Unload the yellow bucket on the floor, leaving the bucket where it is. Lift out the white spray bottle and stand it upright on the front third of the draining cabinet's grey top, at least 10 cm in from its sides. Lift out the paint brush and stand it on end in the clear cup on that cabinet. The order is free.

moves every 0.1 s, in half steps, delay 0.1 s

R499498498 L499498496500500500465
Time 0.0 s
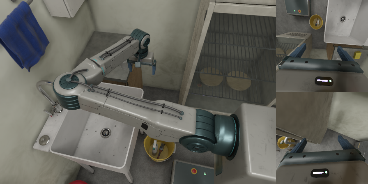C558 R740721397485580558597500525110e721706284 L490688395500600500403500524110e435620324

L499504496502504499500
L499512496502510501500
L500528494505518503500
L500540494505526505500
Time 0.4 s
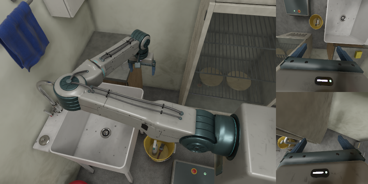C558 R740722397485580558597500525110e721706284 L490690395500600501404499527093e434622324

L502556493508532506500
L500564494510538508500e495576497
L502572493513544509500e493578496
L504574493513546509500e497558497
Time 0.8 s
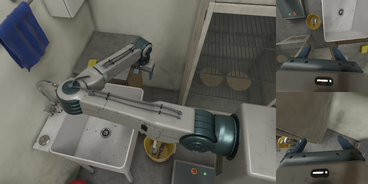C558 R740721397485580558597500525110e721706284 L490699395497600505410495544075e434629324

L502576493513546509500e500526500
L502576491511546509500e498534492
L502574491513546509500
L500574492513546509500
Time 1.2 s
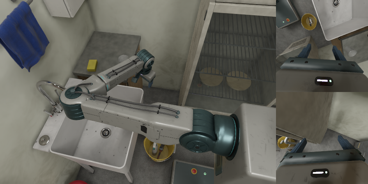C558 R740722397485580558597500525110e721706284 L491712394494599513426487565075e433637323

L497574490513546511500e496556476
L497572490513546511500e499588465
L499574490513546511500e503608451
L501574489515546510500e507612448
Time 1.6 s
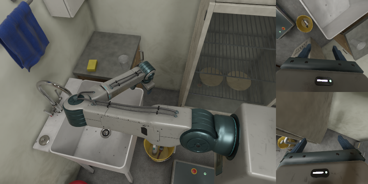C558 R740721397485580558597500525110e721706284 L491725394493597522446478581075e433646320

L503574489516546512500e511608443
L505572486516544512500
L505572486514544513500
L506572486514544515500
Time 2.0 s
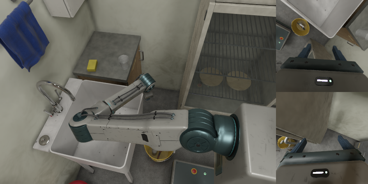C558 R740721397485580558597500525110e721706284 L492737392494595532470468590075e434663312

L506572486516544514500
L508572483516544514500
L510572483516542514500
L509572481517542516500
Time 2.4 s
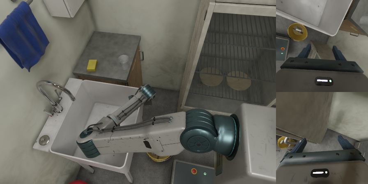C558 R740721397485580558597500525110e721706284 L493750390496591541496458591075e438678301

L511572480517542518500
L511572480517542518500
L513572480517542518500
L513570478518542520500
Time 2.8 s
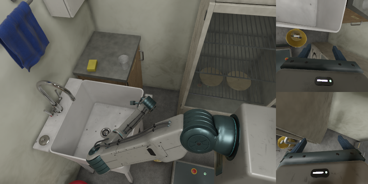C558 R740721397485580558597500525110e721706284 L495762388499586551522451584075e445692288

L515570477518540522500
L515570477518540522500
L515570477516540522500
L514570475516540522500
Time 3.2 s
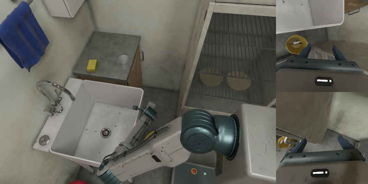C558 R740721397485580558597500525110e721706284 L497774384501581559546447571075e454703277

L515568477517538524500
L515568477519538524500
L514568475519538524500
L512566476519538524500
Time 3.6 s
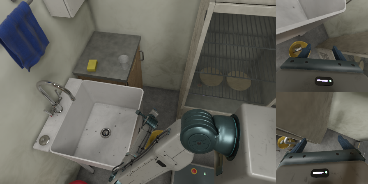C558 R740722397485580558597500525110e721706284 L499786381505575566567449553075e464710268

L512566474518538526500
L512566476518536526500
L510566475518536526500
L510566475519536526500
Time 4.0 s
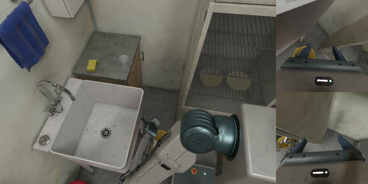C558 R740722397485580558597500525110e720706284 L501797377509569572584456532075e473715262

L508564475520536528500
L507564473520534528500
L507562473521534530500
L507562471521532530500
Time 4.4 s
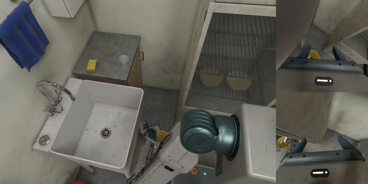C558 R740722397485580558597500525110e720706284 L503808373514562577594467510075e480719260

L507560471521530530500
L507556471521528530500
L505552472520526528500
L506546476517524524500
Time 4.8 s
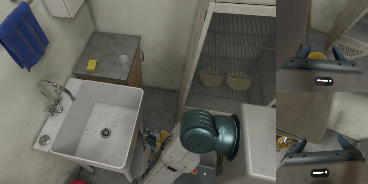C558 R740722397485580558597500525110e720706284 L504818369517556581598484490075e487723260

L505538480514520521500
L504532482512516520500
L503522487510512514500
hold
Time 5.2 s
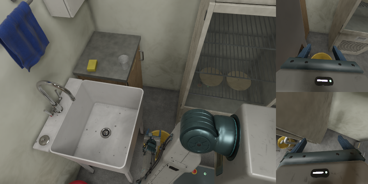C558 R740722397485580558597500525110e720706284 L505824366520551584598497478075e491726262

hold
hold
L498500499
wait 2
R499500498 L499502498
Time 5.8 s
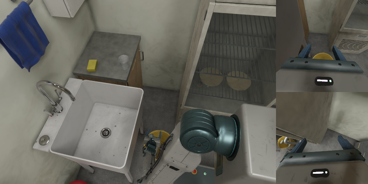C558 R740722397485580558597500525110e720706284 L505825365521550584597500476075e492727263

R499508498e500512500 L499510498e500512500
R499518498e500522500 L499520498e500522500
R498528499e500534500 L500528500e499532498
R498536499e500540500 L500536500e498540499
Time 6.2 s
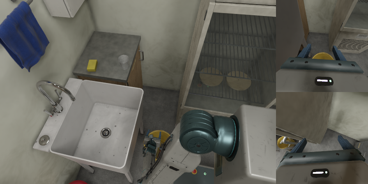C558 R740724397485580558597500525110e720708284 L505828365521550584597500476075e492728263

R498544499e500548500 L498546501e500548500
R499554498e498554501 L498556499e503554503
R499562498e498558499 L498564499e506560509
R499562498e498558499 L499564498e506560507
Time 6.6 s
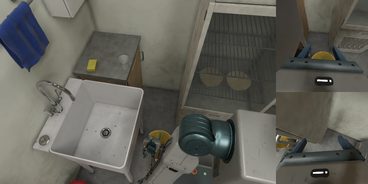C558 R740732397485580558597500525110e720715284 L505836365521550584597500476075e492736263

R498560499e498558499 L500562500e504560505
R498554499e498558501 L500556500e501558502
R498552499e500556500 L500554500e500556500
R498552499e500556500 L499554498e499554498
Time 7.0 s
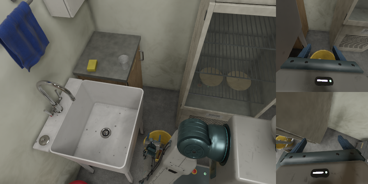C558 R740742397485580558597500525110e720725284 L505846365521550584597500476075e493745264

R499554498e500556500 L499554498e500556500
R499552498e500556500 L499552498e499554498
R499552498e500556500 L499554498e500556500
R499550498e500556500 L498552499e498554499
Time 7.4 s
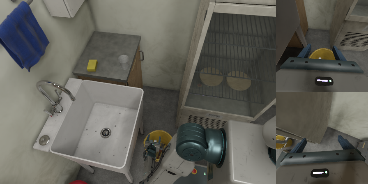C558 R740751397485580558597500525110e720734284 L505855365521550584597500476075e493755264

R498552499e500556500 L498554501e500556500
R498552499e500556500 L498554501e500556500
R498554499e498556501 L500556500e501556502
R499554498e500556500 L499554498e500556500
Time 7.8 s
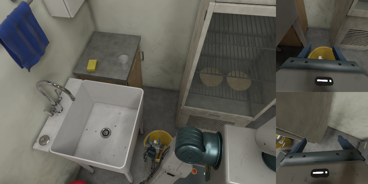C558 R740760397485580558597500525110e720743284 L505864365521550584597500476075e493764264

R499552498e500556500 L499552498e499554498
R499552498e500556500 L499554498e500556500
R498550499e500556500 L500554500e500556500
R498552499e500556500 L500556500e501556502
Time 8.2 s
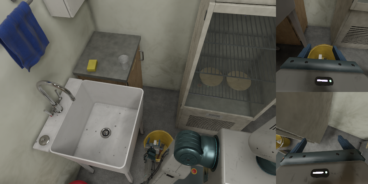C558 R740770397485580558597500525110e720752284 L505873365521550584597500476075e493773264

R498552499e500556500 L500552500e500554500
R499552498e500554500 L499554498e500554500
R499550498e501554502 L499550498e498554499
R499550498e501554502 L498552499e498554499
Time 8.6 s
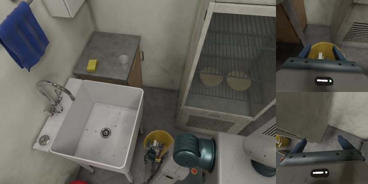C558 R740779397485580558597500525110e720761284 L505883365521550584597500476075e493782264

R499552498e500556500 L498554501e500556500
R498552499e500556500 L498554501e500556500
R498554499e498556501 L500554500e500556500
R498552499e498556501 L500554500e500554500
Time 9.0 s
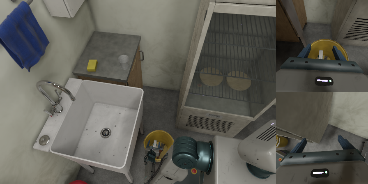C558 R740788397485580558597500525110e720770284 L505892365521550584597500476075e493791264

R499554498e498556501 L499554498e500556500
R499552498e501556502 L499554498e500556500
R499552498e501556502 L500554500e500556500
R499550498e501556502 L500552500e499554498
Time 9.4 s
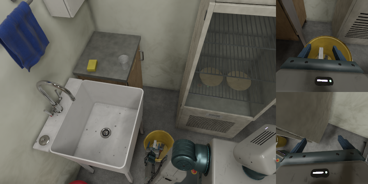C558 R740797397485580558597500525110e720779284 L505901365521550584597500476075e493800264

R498544501e501554502 L500546500e496552495
R498536501e503550503 L499538498e494546491
R498526499e503538503 L499530498e494536493
R499518498e502524501 L500520500e497524497
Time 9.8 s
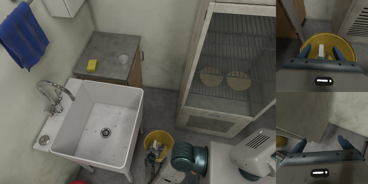C558 R740804397485580558597500525110e720788284 L505908365521550584597500476075e493809264

hold
hold
hold
L498502501500500500485
L503514510
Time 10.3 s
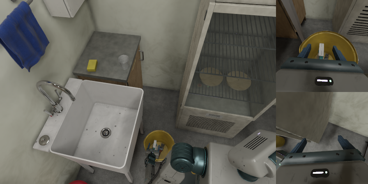C558 R740806397485580558597500525110e721791284 L505910365521550584597500476075e492812263

L506530523
L512546536
L514558544500498500500
L514562542
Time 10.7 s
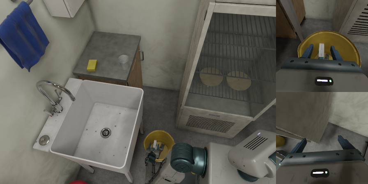C558 R740806397485580558597500525110e721791284 L506914368521550584597500476060e495814268

L512560536
L507550527498500501500
L506542521
L504534515
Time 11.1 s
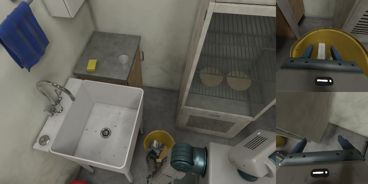C558 R740806397485580558597500525110e721791284 L508924374520550584597500477060e502819282

L503526512
L502516508
hold
hold
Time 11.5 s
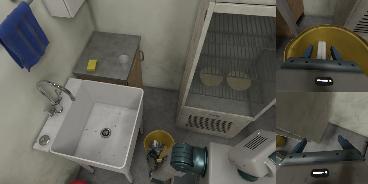C558 R740806397485580558597500525110e721791284 L508929377520550584597500477060e505821290

L500500500500500500460
L500500500500500500460
L500500500500500500460
hold
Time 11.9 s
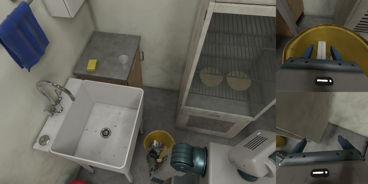C558 R740806397485580558597500525110e721791284 L508929377520550584597500477060e506821291

hold
L500498500500500500460
L500498500500500500474
hold
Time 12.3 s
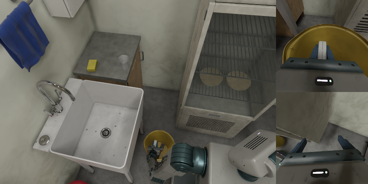C558 R740806397485580558597500525110e721791284 L508929377520550584597500477024e506821291

hold
hold
L499494498
L498476501
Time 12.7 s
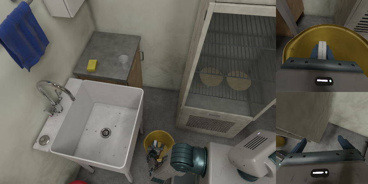C558 R740806397485580558597500525110e721791284 L508929377520550584597500477024e506821291

L498452501
L498424501
L499406498
L501408498
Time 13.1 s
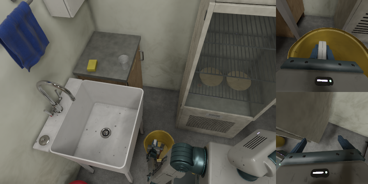C558 R740806397485580558597500525110e721791284 L508923377520552583597500477024e502820283

L502418499
L502444499
L502468499
hold
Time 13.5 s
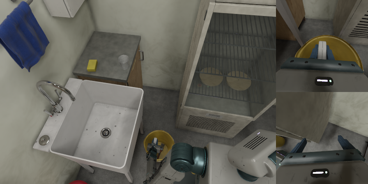C558 R740806397485580558597500525110e721791284 L508911377520551584597500477024e496815271

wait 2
R499496498 L499494498
R499488498e500492500 L499486498e499492498
R499476498e500480500 L499474498e499478498
R499458498e501462502 L499456498e499462498
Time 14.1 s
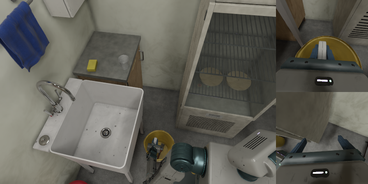C558 R740806397485580558597500525110e721791284 L508910377520551584597500477024e495815271

R499442498e501450502 L499440498502500499500e497448497
R499432498e503442503 L500430500e494440493
R499430498e503442503 L500428500e494440493
R499436498e501444502 L500434500e496442495
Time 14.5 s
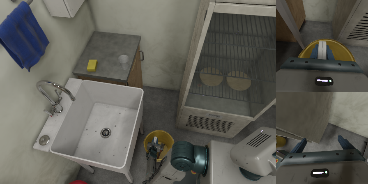C558 R740798397485580558597500525110e721784284 L508903377520551584597500477024e495808270

R499442498e501446502 L500438500e498444499
R499446498e498446501 L499442498e500446500
R499444498e498446501 L499442498e500444500
R499442498e500444500 L499440498e500444500
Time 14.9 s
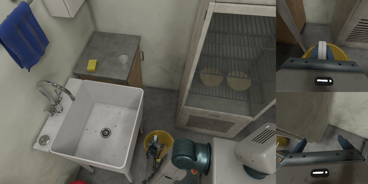C558 R740788397485580558597500525110e721775285 L509893377520550584597500477024e494798269

R499442496e500444500 L499440498e500444500
R499446496e498446501 L500442500e501444502
R501456498e496450499 L499452498e506450509
R501472498
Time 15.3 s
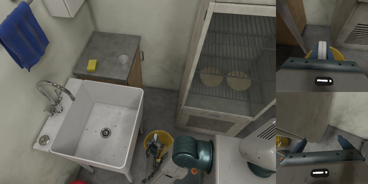C558 R740780397485580558597500525110e721765284 L508884377520550584597500477024e495789270

L499484498
R499494498
hold
hold
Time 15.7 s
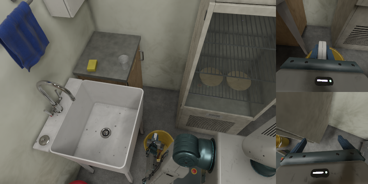C558 R740777397485580558597500525110e721761284 L508881377520550584597500477024e495785271

hold
hold
L499470498
L500442500
L501410510
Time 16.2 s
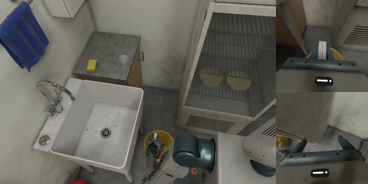C558 R740776397485580558597500525110e721761284 L508880377520550584597500477024e495785270

L505390526
L508382543504498499500
L512384559504496499500
L514384575504492499500
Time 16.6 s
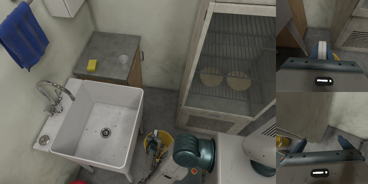C558 R740776397485580558597500525110e721761284 L509865380520552583597500477024e488780264

L515386587504490499500
L515386600504488499500
L514386606506486498500
L513386606504484499500
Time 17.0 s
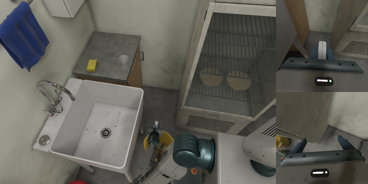C558 R740776397485580558597500525110e721761284 L511848393515552584598500482024e483779268

L511388603504484499500
L510386603504484499500
L509388601506484500500
L507386602504482501500
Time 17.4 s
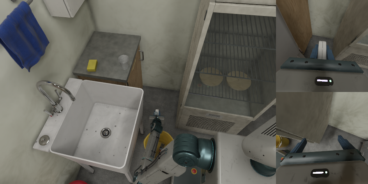C558 R740776397485580558597500525110e721761284 L513831410508552585600500491024e483781279

L507386600504482499500
L505384600504482499500
L502384599504482499500
L497382596504482499500
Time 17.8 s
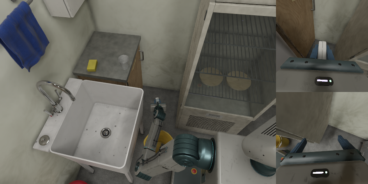C558 R740776397485580558597500525110e721761284 L514813427499551586600500501024e486784294

L497382594504482499500
L494380593504482499500
L492380591504482499500
L487378589502484499500
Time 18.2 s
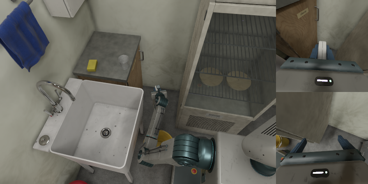C558 R740776397485580558597500525110e721761284 L513795443490551586599500511024e491784312

L484376587502484499500
L482374586502486501500
L480374584504486501500
L477374581504486499500
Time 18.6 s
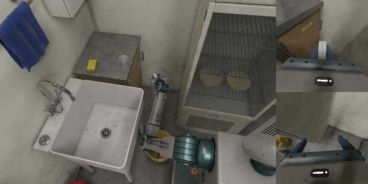C558 R740776397485580558597500525110e721761284 L511777458482551584598501520024e495780331

L474372578504486499500
L469372577502488499500
L465372576502488499500
L460372573502490499500
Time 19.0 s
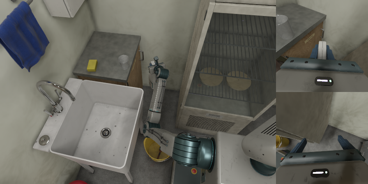C558 R740776397485580558597500525110e721761284 L507757472476550583596500528024e500772349

L457372570502490499500
L451372569502490499500
L446374569502490499500
L439376566502490499500
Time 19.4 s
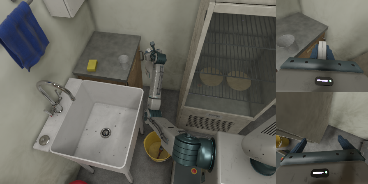C558 R740776398485580558597500525110e721761284 L500738485471550581594500533024e502759365

L435380565502490499500
L427386566502492499500
L418394566502492499500
L406410565502490499500
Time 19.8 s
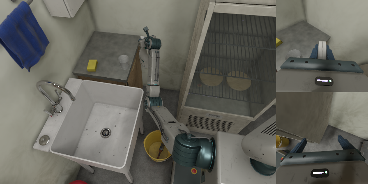C558 R740776398485580558597500525110e721761284 L489720497467550580592500539024e504743378

L395426564500490500500
L391448557500490500500
L393466550498492501500
L404484537498492501500
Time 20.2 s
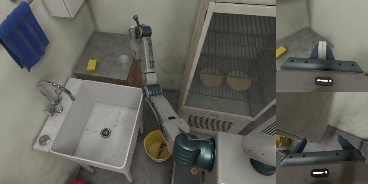C558 R740776398485580558597500525110e721761284 L473708509462549578590500544024e502724386

L416492527
L432498517500496500500
L447498510
L466498503500498500500
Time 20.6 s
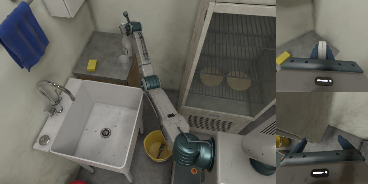C558 R740776398485580558597500525110e721761284 L458707516459550577588500547024e500710390

L482496496
hold
hold
L502490493
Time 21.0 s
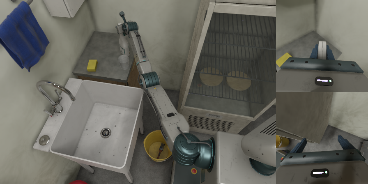C558 R740776398485580558597500525110e721761284 L453708517459550576588500548024e499705390

hold
hold
L503506495
L503522497
L503532497
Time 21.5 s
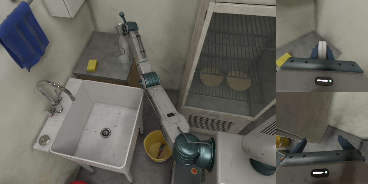C558 R740776397485580558597500525110e721761284 L453709517459550576588500548024e499705390

L501530498
L501520496
L503512495
hold
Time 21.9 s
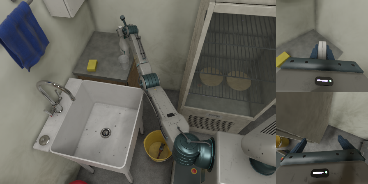C558 R740776398485580558597500525110e721761284 L453715518459550576588500548024e499707390

hold
hold
L501500496
hold
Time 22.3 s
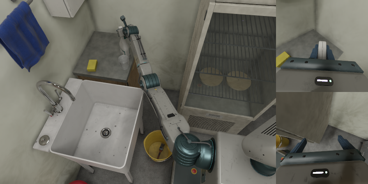C558 R740776397485580558597500525110e721761284 L453715518458549576588501548024e499707390

hold
L501502496499500498540
L501502496499500498540
L501502496499500498540
L501502496499500498540
L501502496499500498540
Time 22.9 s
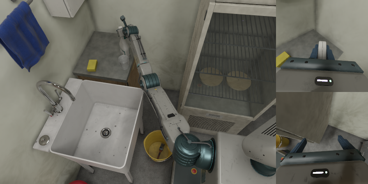C558 R740776397485580558597500525110e721761284 L453715517458549577588500548024e499707390

L499498496500500500540
L499496496
hold
hold
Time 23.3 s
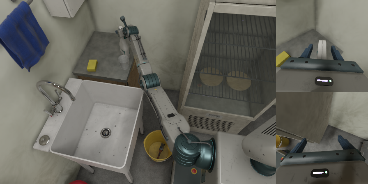C558 R740776397485580558597500525110e721761284 L453716518459550576588500548064e499707390

hold
hold
hold
hold
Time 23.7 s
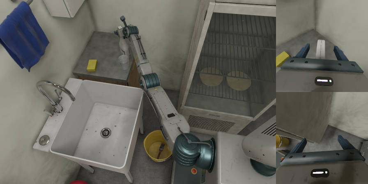C558 R740776397485580558597500525110e721761284 L453716518459550576588500548085e500707390

hold
hold
hold
L500494492
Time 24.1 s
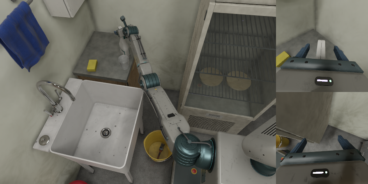C558 R740776397485580558597500525110e721761284 L453716518459550576588500548085e500707390

hold
L500494492
hold
hold
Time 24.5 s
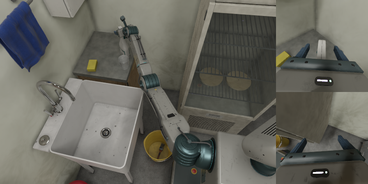C558 R740776397485580558597500525110e721761284 L453716517459550576588500548085e499708390

hold
L502494493
L509484479
L519470462498498499500
L531456438500498500500
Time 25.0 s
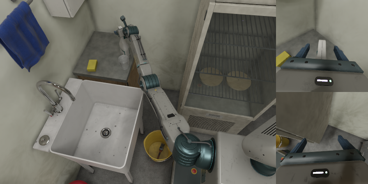C558 R740776397485580558597500525110e721761284 L453715516459550576588500548085e499709389

L544450418
L555458406505498503500
L565474403508498506500
L571504412511498509500
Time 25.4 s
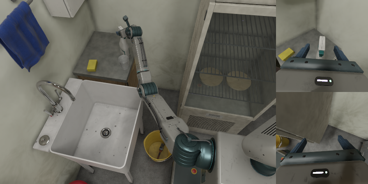C558 R740776397485580558597500525110e721761284 L460708505458549576587500548085e496723384

L576534423513496511500
L580564435516496512500
L580584445518496512500
L576600450520498511500
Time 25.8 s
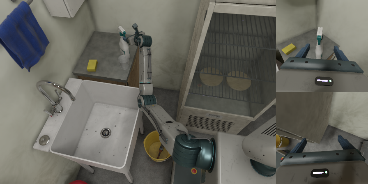C558 R740776397485580558597500525110e721761284 L472712492454541578586502550085e494741375

L573606455520500511500
L565612455520502511500
L563614456519504509500
L558616455517506510500
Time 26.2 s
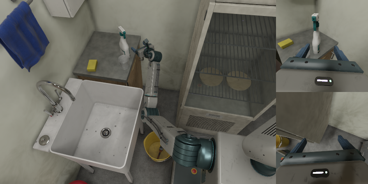C558 R740776397485580558597500525110e721761284 L484729485451529582586502551085e498759363

L556616454517508508500
L551618451515510508500
L548618449514512506500
L546620448514514506500
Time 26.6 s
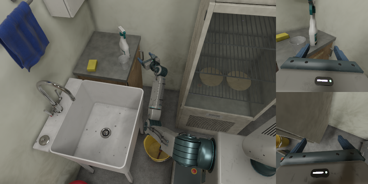C558 R740776397485580558597500525110e721761284 L493748478453519586588502548085e501773349

L545620446512514505500
L543620445510516506500
L542620443508518506500
L539620439505520505500
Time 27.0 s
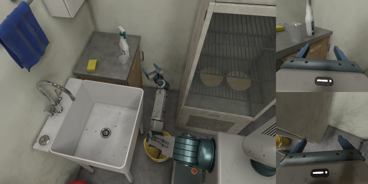C558 R740776397485580558597500525110e721761284 L501768469459511591591502541085e504782333

L537622438503522503500
L536622436501522504500
L536622434501524502500
L535622430496526501500
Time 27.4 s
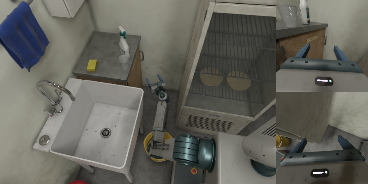C558 R740776397485580558597500525110e721761284 L507788459470508595595503530085e504788319

L532622429494528502470
L528622428490528501500
L528622426485530500500
L525624425481530499500
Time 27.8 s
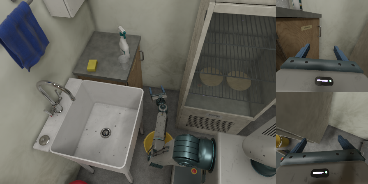C558 R740776397485580558597500525110e721761284 L513808448484510598599505516085e504790306

L522624421479532498500
L517624419475532499500
L512624416470534498500
L508620415466534497500
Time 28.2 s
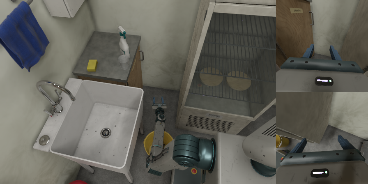C558 R740776397485580558597500525110e721761284 L517829436501521598600505498055e501790297

L505616414464534497500
L505612412462532498500
L504608410461530500500
L502606408457526503500
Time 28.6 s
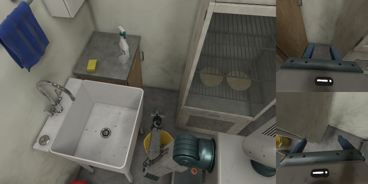C558 R740776397485580558597500525110e721761284 L519848422520539590598501478055e496788291

L499604407455524504500
L499602405456522506500
L498596407455520510500
L498592407456516512500
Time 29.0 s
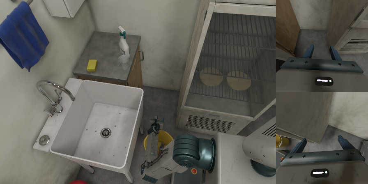C558 R740776397485580558597500525110e721761284 L519865407531559574594496465055e494787288

L498588407454514515500
L497586405455512517500
L498582407455512518500
L498576409456510520500
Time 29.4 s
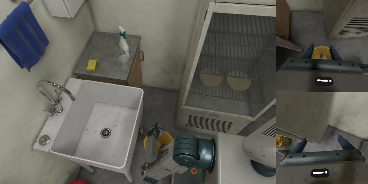C558 R740776397485580558597500525110e721761284 L519881392531578554590493458055e495788287

L498572409456508520500
L499564413458506522500
L498560418460506521500
L498550426465504522500
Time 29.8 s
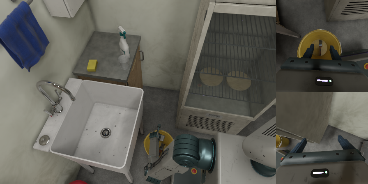C558 R740776397485580558597500525110e721761284 L519893377523592532589493455055e499789287

L498544432468504519500
L497534443474502518500
L498528453479502514500
L498516471486502508500
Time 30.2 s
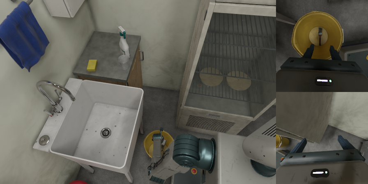C558 R740776397485580558597500525110e721761284 L518901366513598513589494454055e504791288

L500508485
hold
hold
hold
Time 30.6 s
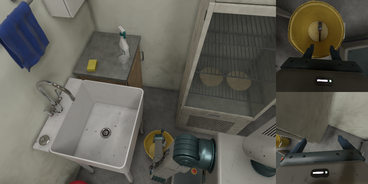C558 R740776397485580558597500525110e721761284 L518903362510599507589495454055e506791289

hold
hold
L498500501
L499500502
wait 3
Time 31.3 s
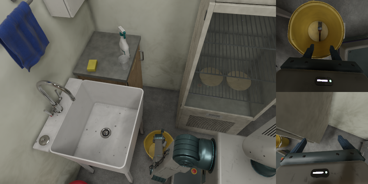C558 R740776397485580558597500525110e721761284 L518904362510599507589495454055e507791289

hold
R498500499 L500502500
R498510499e498512501 L500510500e502512501
R498520499e498524501 L500522500e502524501
R499534498e501538502 L499534498e500538500
R499542498e501548502 L499546498e500548500
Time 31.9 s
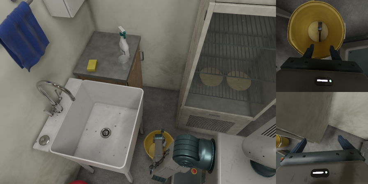C558 R740778397485580558597500525110e720763284 L518905363510599507589495454055e507793289

R499554498e498556501 L498556499e503554503
R498562499e496560501 L498566501e506558509
R498564499e496560501 L500564500e506558509
R498560499e496558501 L500560500e505556505
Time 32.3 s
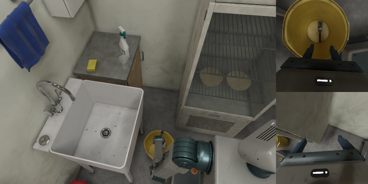C558 R740787397485580558597500525110e720771284 L518914362510599507589495454055e507801290

R499554498e498556501 L500554500e502554501
R499552498e499556502 L500554500e502554501
R499550498e499554502 L500552500e500556500
R498552499e499556502 L500554500e502556499
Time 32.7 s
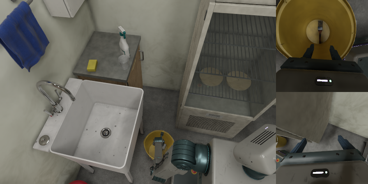C558 R740797397485580558597500525110e720780284 L518924362510599507589495454055e507810291

R498550499e499556502 L500552500e499556498
R498552499e499556502 L498554501e500556500
R499554498e499556502 L498554501e501556502
R500552500e499556502 L498554501e500556500
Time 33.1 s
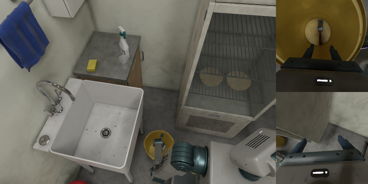C558 R740806397485580558597500525110e720789284 L518933362510599507589495454055e507819291

R500552500e499556502 L500554500e502556499
R498552499e499556502 L500554500e502556499
R498550499e501556502 L499552498e501556498
R498550499e501556502 L499552498e501556498
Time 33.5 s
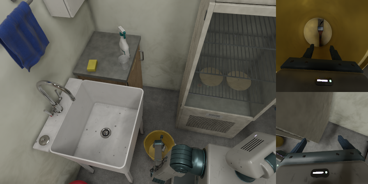C558 R740815397485580558597500525110e720799284 L518942363510599507589495454055e507828291

R499554498e499556502 L499554498e502556499
R499552498e498556501 L500554500e502556501
R499554498e498556501 L500554500e502556501
R498550499e499556502 L500552500e502556499
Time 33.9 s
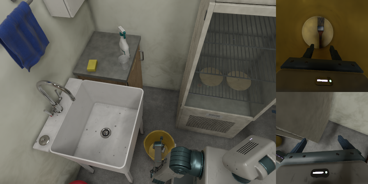C558 R740824397485580558597500525110e720808284 L518951362510599507589495454055e507838290

R498550499e499556502 L500552500e502556499
R500550500e499556502 L500552500e500556500
R500548500e501554502 L500550500e499556498
R500544500e501552504 L500546500e498554494
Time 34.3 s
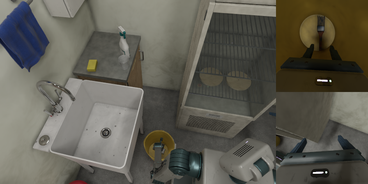C558 R740833397485580558597500525110e720817284 L518960362510599507589495454055e507847290

R498534499e503546503 L500536500e496548493
R498522499e502532501 L500524500e496534495
hold
hold
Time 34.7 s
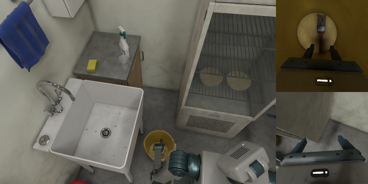C558 R740840397485580558597500525110e721824284 L518967363510599507589495454055e507855289

hold
L499504498500500500493
L497520497499498502500
L496542493497496503500
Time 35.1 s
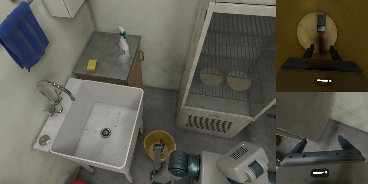C558 R740840397485580558597500525110e721825284 L518968362510599507589495454055e507855289

L495564491495494504500
L495576491495494504500
L495574491
L498566494496496501500
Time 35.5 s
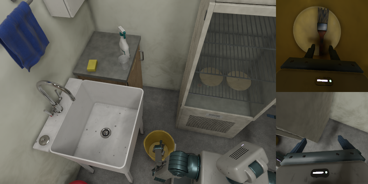C558 R740840397485580558597500525110e721825284 L517978361508600504590495457048e511856296

L499554496
L501542498498498501500
L499532498
L500522500
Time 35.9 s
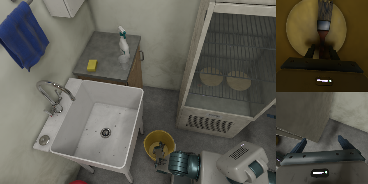C558 R740840397485580558597500525110e721825284 L517987360507600503591495458048e516856309

L498512501
hold
L500502500
L500502500500500500460
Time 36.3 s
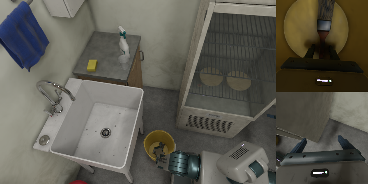C558 R740840397485580558597500525110e721825284 L517989360507600503591495458047e518855316

L500502500500500500460
L500502500500500500460
hold
L501500498499500498460
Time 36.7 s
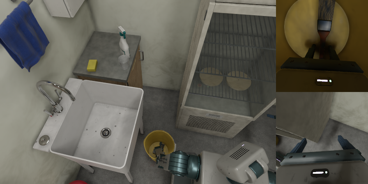C558 R740840397485580558597500525110e721825284 L517990361505600503591497458033e519855317

L501500496499500496490
L503496495499500496490
L503478497499500498490
L503454497
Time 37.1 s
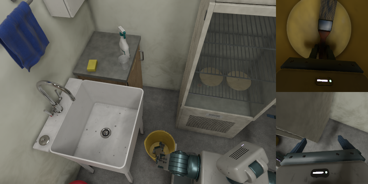C558 R740840397485580558597500525110e721825284 L517989361506600503591495458028e519855317

R499496498 L498428501
L498414499
L499416498
L501426498
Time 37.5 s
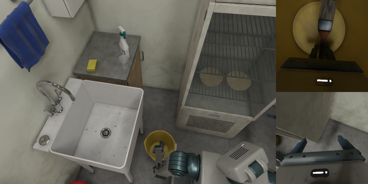C558 R740840397485580558597500525110e721825284 L517979361506600503591496458028e513856301

L500450500
L500472500
hold
hold
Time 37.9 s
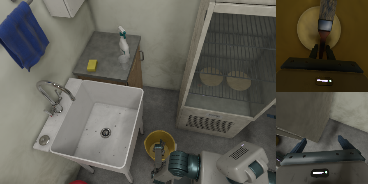C558 R740840397485580558597500525110e721825284 L517971360506600503591495458028e509856292

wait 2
R499492498 L500494500
R499482498e500486500 L500484500e501486502
R499470498e500472500 L500472500e501472502
R499456498e498458501 L500460500e501458504
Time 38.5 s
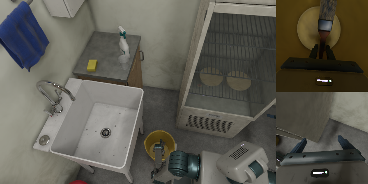C558 R740840397485580558597500525110e721825284 L517970360506600503591495458028e508855291

R498446499e499450502 L500448500e500450500
R498436501e501444504 L500438500e496446495
R498430501e501442504 L500432500e496444493
R499434498e501442504 L500436500e497444497
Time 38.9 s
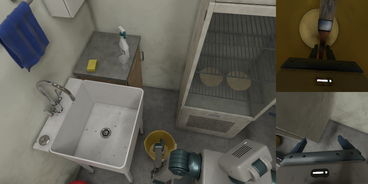C558 R740832397485580558597500525110e721817284 L517962360506600503591495458028e508848291

R499438498e501444502 L500440500e500444500
R499442498e500446500 L500444500e501444502
R499442498e499446502 L500442500e500444500
R499440498e499446502 L500442500e500444500
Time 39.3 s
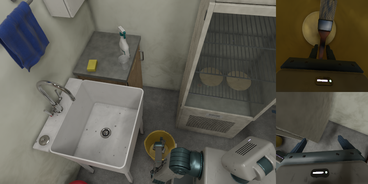C558 R740822397485580558597500525110e721808285 L517952360506600503591495458028e508839290

R498442499e499446502 L500444500e501444502
R498440501e499446502 L500442500e501444502
R498444501e499446502 L500444500e501444504
R499442498e499444502 L500444500e501444502
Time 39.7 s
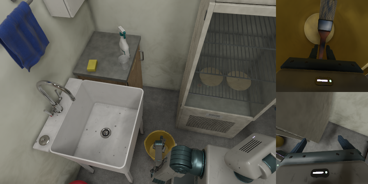C558 R740813397485580558597500525110e721799284 L517943360506600503591495458028e508830290

R499442498e500444500 L499444498e500444500
R499440498e500444500 L500442500e500444500
R498440499e499444502 L500442500e500444500
R498442499e499446502 L500444500e501444502
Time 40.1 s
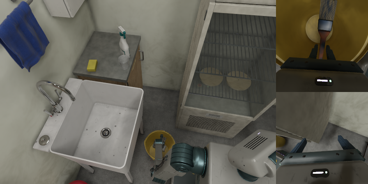C558 R740804397485580558597500525110e721789284 L517934360506600503591495458028e508821290

R498442499e499446502 L500442500e501444502
R499442498e499446502 L500444500e501444502
R499442498e499446502 L500442500e500444500
R499444498e499446502 L499446498e501446502
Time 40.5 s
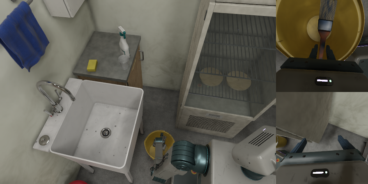C558 R740794397485580558597500525110e721780284 L517925360506600503591495458028e508811290

R499444498e499446502 L499446498e501446502
R498450499e496448501 L499452498e502446508
R498458499e496454499 L500460500e505450511
R498472499e496468501 L500472500e505464511
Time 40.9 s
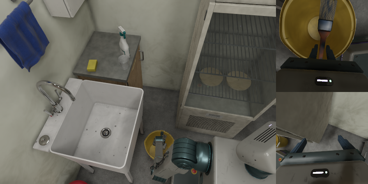C558 R740786397485580558597500525110e721771284 L517916360506600503591495458028e508802291

hold
hold
R500494500
hold
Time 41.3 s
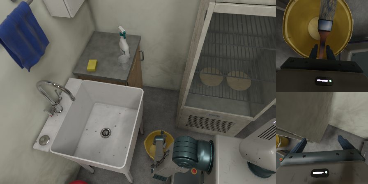C558 R740783397485580558597500525110e720767284 L518913360506600503591495458028e509798292

hold
hold
L498474499
L498446501499500498500
L501414510497496497500
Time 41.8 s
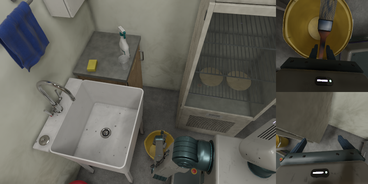C558 R740783397485580558597500525110e721767284 L517913360506600503591495458028e508798291

L506394521495492497500
L509380539493486496500
L511376555490480494500
L516376572488476493500
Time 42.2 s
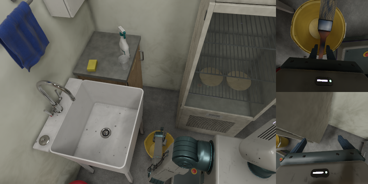C558 R740783397485580558597500525110e721767284 L518897363508600501592493462028e503796286

R498496499 L519380584486472494500
L520384590486470494500
L521388592485470492500
L521390594485468492500
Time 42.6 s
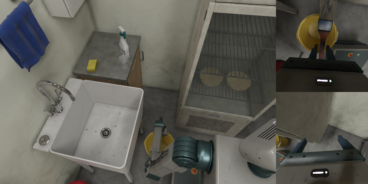C558 R740783397485580558597500525110e721767284 L521878376511599495596488477028e499795294

L520390594483468492500
L520390596483468492500
L521390598485468492500
L521390598485468492500
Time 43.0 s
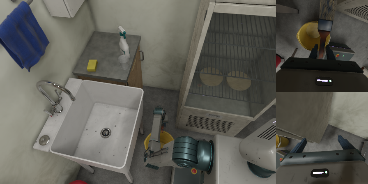C558 R740783397485580558597500525110e721767284 L524860391517598489598482496028e498794309

L518388597485468492500
L518388597485466492500
L518388597485466492500
L516388595485466492500
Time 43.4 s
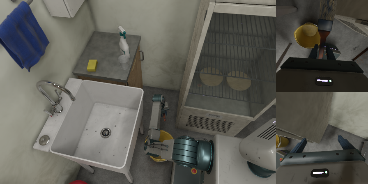C558 R740783397485580558597500525110e721767284 L528843408524596484596478516028e500790327

L513386594485466492500
L511384592485466490500
L510382591485464490500
L506380590486462487500
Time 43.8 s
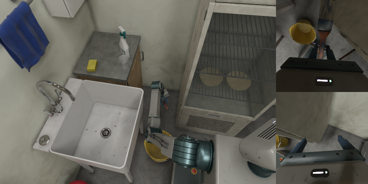C558 R740783397485580558597500525110e721767284 L530825423532593482590476536028e502782344

L503378588488462487500
L497374586488460485500
L492372583489460482500
L486372576488458480500
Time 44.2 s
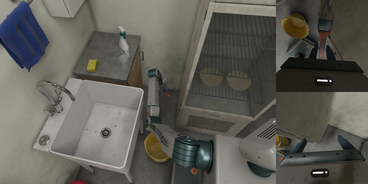C558 R740783397485580558597500525110e721767284 L531805438543589483578473557028e502772359

L478374572490456478500
L471378568492456477500
L465380563493456475500
L461384556495456474500
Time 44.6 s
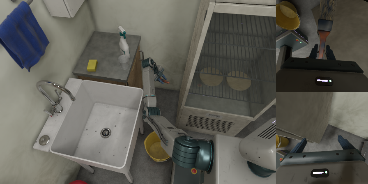C558 R740783397485580558597500525110e721767284 L528785451556582489559470575028e499760368

L456388551495456474500
L453392548495458474500
L450394545497458474500
L447396541497458474500
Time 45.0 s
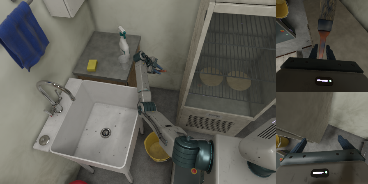C558 R740782397485580558597500525110e721767284 L521767460568573502534466588028e492751372

L444400538498458471500
L441402535498458471500
L439404533498458471500
L436408532498458471500
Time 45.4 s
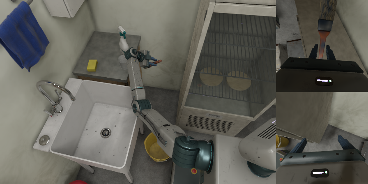C558 R740782397485580558597500525110e721767284 L513751467576562518507464593028e485745372

L434410531498458471500
L432414531498458471500
L431418529498458471500
L429422528498458471500
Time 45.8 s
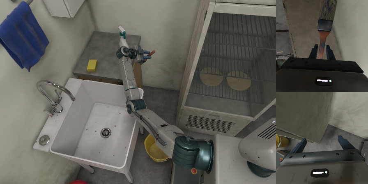C558 R740782397485580558597500525110e721767284 L502736473579550536479467592028e477740370

L426428526498458471500
L422434525496458472500
L421442524496458472500
L417450523496458472500
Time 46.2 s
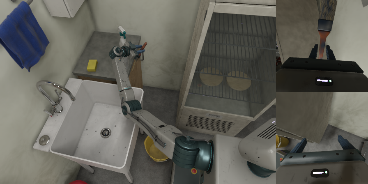C558 R740782397485580558597500525110e721767284 L490725478575538554453474584028e470737366

L415460523498458469500
L413468522498460471500
L413474522496460472500
L418482518497462474500
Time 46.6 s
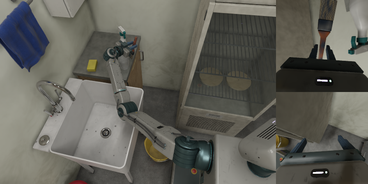C558 R740782397485580558597500525110e721767284 L476718482566527570431485571028e465735362

L423488515498466476500
L435494512499470480500
L444496509497474482500
L454498506498480486500
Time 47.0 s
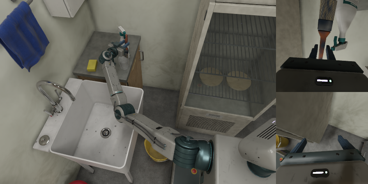C558 R740782397485580558597500525110e721767284 L463716485554520582417497556028e461734359

L464498504499484490500
L478498502500490494500
hold
hold
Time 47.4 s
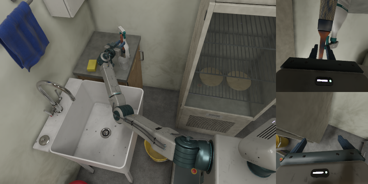C558 R740782397485580558597500525110e721767284 L456716486547518586412503547028e460734357

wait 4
L503494495
hold
L503494495
hold
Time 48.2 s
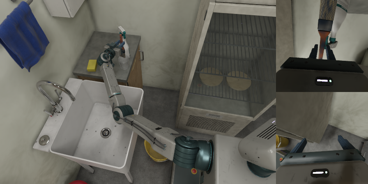C558 R740782397485580558597500525110e721767284 L456716487546517587411504546028e459734357

hold
L501516498
L501536498
L502562499
L503576503
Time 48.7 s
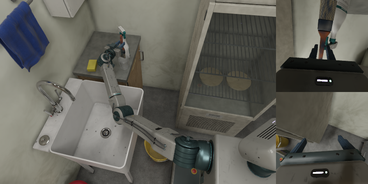C558 R740782397485580558597500525110e721767284 L456718486546518587411504546028e459735357

L506582507
L506580509
L506570509498500501500
L508558508
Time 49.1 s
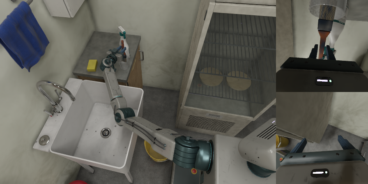C558 R740782397485580558597500525110e721767284 L457732488546517587412504546028e461739356

L506544507
L505534505
L505526503
L505518503
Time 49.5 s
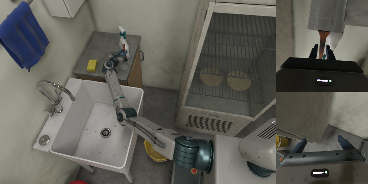C558 R740782397485580558597500525110e721767284 L458741489546518587412504547028e464742357

L502510501
hold
hold
hold
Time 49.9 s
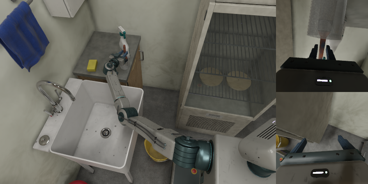C558 R740782397485580558597500525110e721767284 L458743490546518587412504546028e465742358

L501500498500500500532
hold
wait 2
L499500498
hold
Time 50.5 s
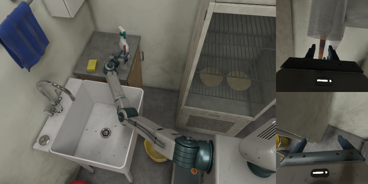C558 R740782397485580558597500525110e721767284 L458744490546518587412504546055e465743358

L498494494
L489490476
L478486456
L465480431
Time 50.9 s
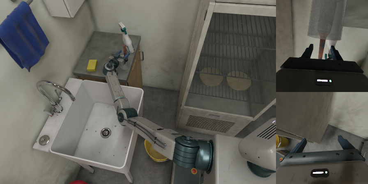C558 R740783397485580558597500525110e721767284 L457744489546518587412504546060e465743357

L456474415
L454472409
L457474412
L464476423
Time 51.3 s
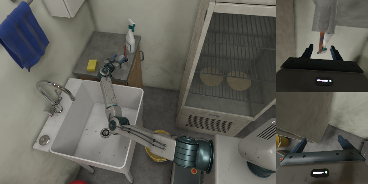C558 R740782397485580558597500525110e721767284 L450740476546518587411504546060e453741344

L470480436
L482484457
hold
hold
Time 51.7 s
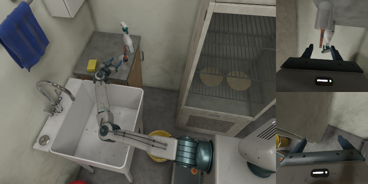C558 R740782397485580558597500525110e721767284 L445737466546518587411504546060e442732331

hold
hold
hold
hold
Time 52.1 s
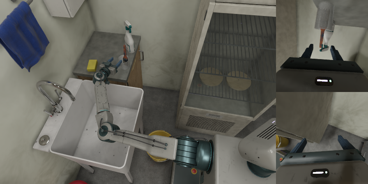C558 R740782397485580558597500525110e721767284 L445737466546518587412504546060e441731330

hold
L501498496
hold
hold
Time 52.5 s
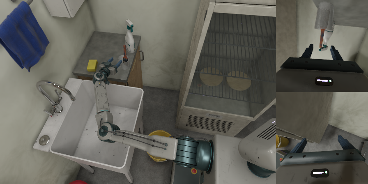C558 R740782397485580558597500525110e721767284 L445738466546518587412504546060e441731330

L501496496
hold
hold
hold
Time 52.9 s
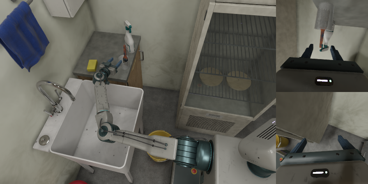C558 R740782397485580558597500525110e721767284 L445738466546518587412504546060e441731330

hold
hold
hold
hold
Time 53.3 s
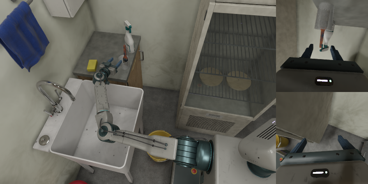C558 R740782397485580558597500525110e721767284 L445738466546518587412504546060e441731330

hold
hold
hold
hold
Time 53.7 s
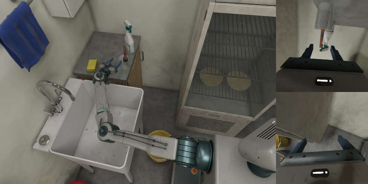C558 R740782397485580558597500525110e721767284 L445738466546518587412504546060e441731330

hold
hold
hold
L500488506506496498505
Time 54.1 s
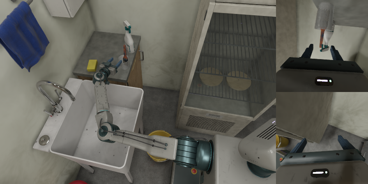C558 R740782397485580558597500525110e721767284 L445738466546518587412504546060e441731330

L498478517514492496500
L498468530521486494500
L497460540528480495500
L497452549531476493500
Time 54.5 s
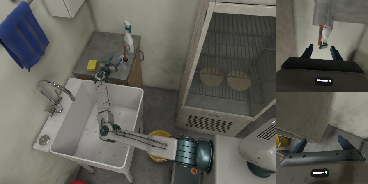C558 R740782397485580558597500525110e721767284 L445735469542511590409503542064e443733331

L496446555535472492500
L497442557535470492500
L499440558535468492500
L502436560533468491500
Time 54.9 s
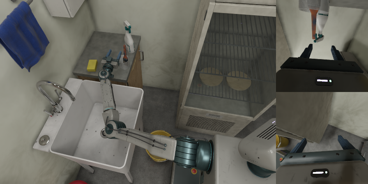C558 R740782397485580558597500525110e721767284 L444726478528491596404499528065e448740337

L504434561531466492500
L509430564526462491500
L514430567523460492500
L525428568516456491500
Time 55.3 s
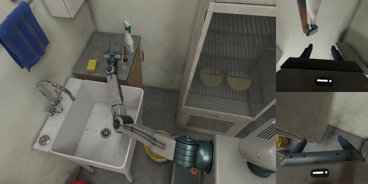C558 R740782397485580558597500525110e721767284 L445716489508474596400501509065e458745347

L535432567510456491500
L549440559500456492500
L563452547492458492500
L575468533479462491500
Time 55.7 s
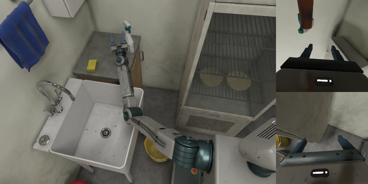C558 R740782397485580558597500525110e721767284 L450706500483469594401506484065e472747361

L583482523471468491500
L581498517464474491500
L576510514460478490500
L564518514460484490500
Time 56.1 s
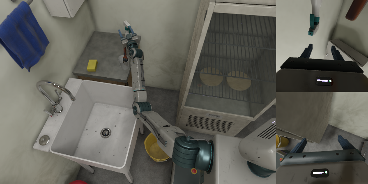C558 R740782397485580558597500525110e721767284 L463704505465486593406506466065e486749370

L554520514462488492500
L541520514467492492500
L530520512469494494500
L522516511476494494500
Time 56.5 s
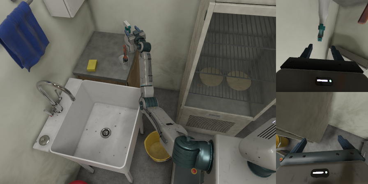C558 R740783397485580558597500525110e721767284 L472707507459507591409503458065e496746377

L517512510481496497500
L512508505487498497500
hold
hold
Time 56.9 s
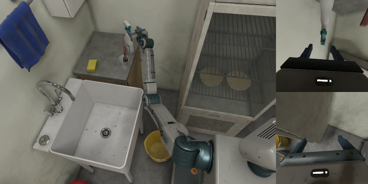C558 R740783397485580558597500525110e721767284 L475710509457517589410500456065e501743380

hold
L498496499
hold
L495498505500500500495
L484502519
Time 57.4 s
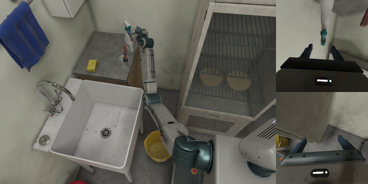C558 R740782397485580558597500525110e721767284 L475710509457518589410500456065e501743381

L474504534500498500500
L464508549
L461510556
L464510558
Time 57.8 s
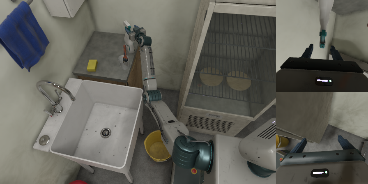C558 R740782397485580558597500525110e721767284 L470711516456518588410500456060e503738383

L468508550
L476504542
L482502532
L486502525
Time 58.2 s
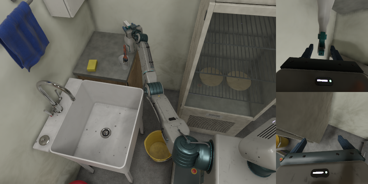C558 R740782397485580558597500525110e721767284 L465713525456518588410500456060e505726389

L490502517
L494500508
hold
hold
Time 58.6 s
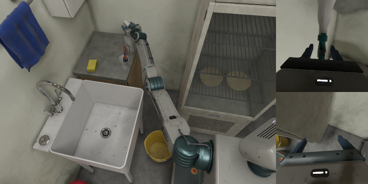C558 R740782397485580558597500525110e721767284 L464714528456518588410500456060e506716391

L498496494500500500460
L498496494500500500460
L498496494500500500460
hold
L501496496500500500460
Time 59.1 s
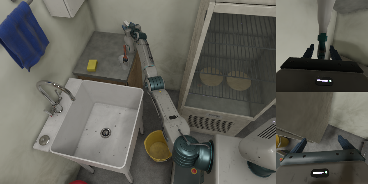C558 R740782397485580558597500525110e721767284 L464714528456518588410500456044e506716391

L501496496500500500467
hold
hold
hold
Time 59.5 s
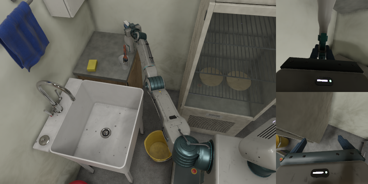C558 R740783397485580558597500525110e721767284 L464714528456518588410499456024e506715391

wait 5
L498496492
hold
hold
hold
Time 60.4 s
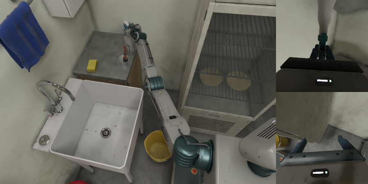C558 R740783397485580558597500525110e721767284 L464714528456518588410500456024e506716391

L489480491
L479466485500502500500
L465466478
L459472472505504503500
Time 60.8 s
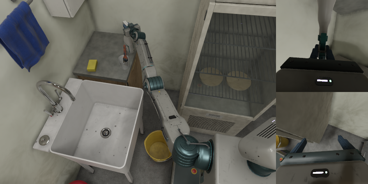C558 R740783398485580558597500525110e721767284 L462713528457520588410500456024e505716391

L465492472
L475502476
L486508485
L495510489
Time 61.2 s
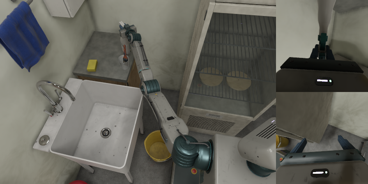C558 R740782397485580558597500525110e721767284 L456712524458518589409499457024e501720389

hold
hold
L500498494
hold
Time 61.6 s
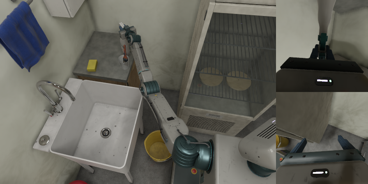C558 R740782397485580558597500525110e721767284 L456714524458517589409500457024e500722388

hold
hold
L499500496500500500540
L499500496500500500540
L499500496500500500540
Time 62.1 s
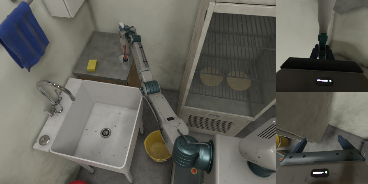C558 R740782397485580558597500525110e721767284 L456714524458517589410500457024e500721388

L499500496500500500540
L499498496500500500535
L501496496
hold
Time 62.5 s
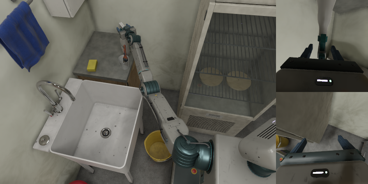C558 R740783397485580558597500525110e721767284 L455714524458517589410500457064e500721388

L501496496
hold
hold
L505494486
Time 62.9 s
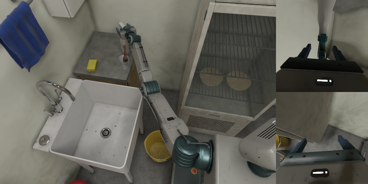C558 R740782397485580558597500525110e721767284 L456714524458517589410500457075e500722388

L512490468
L523486442
L534482420
L541480408
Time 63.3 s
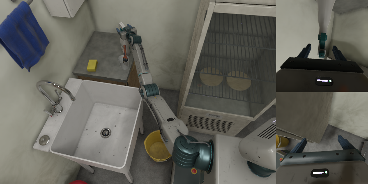C558 R740783397485580558597500525110e721767284 L457713520458517589410500457075e498728386

L543480407
L539482415
L534484426
L526488445
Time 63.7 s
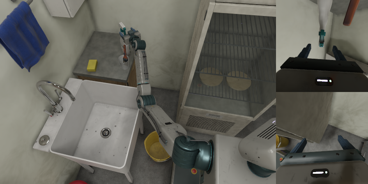C558 R740782397485580558597500525110e721767284 L464710506458517589410500457075e492743377

hold
hold
hold
L499496496
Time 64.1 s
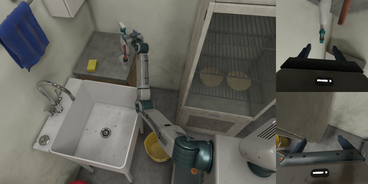C558 R740782397485580558597500525110e721767284 L467709499458517589409500457075e490747373

L499496496
hold
hold
hold
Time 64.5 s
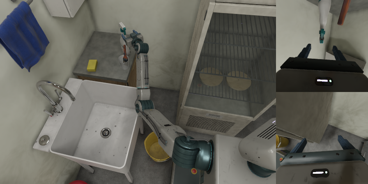C558 R740782397485580558597500525110e721767284 L467709499458517589410500457075e490747373

hold
hold
hold
hold
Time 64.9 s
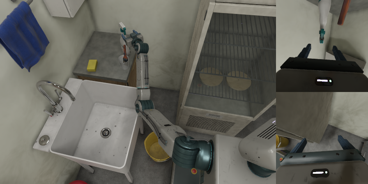C558 R740782397485580558597500525110e721767284 L467709499458517589410500457075e490747373

hold
hold
hold
hold
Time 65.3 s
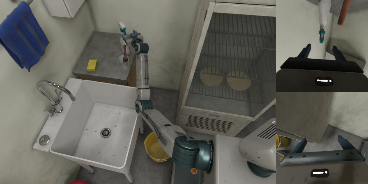C558 R740782397485580558597500525110e721767284 L467709499458517589410500457075e490747373

done
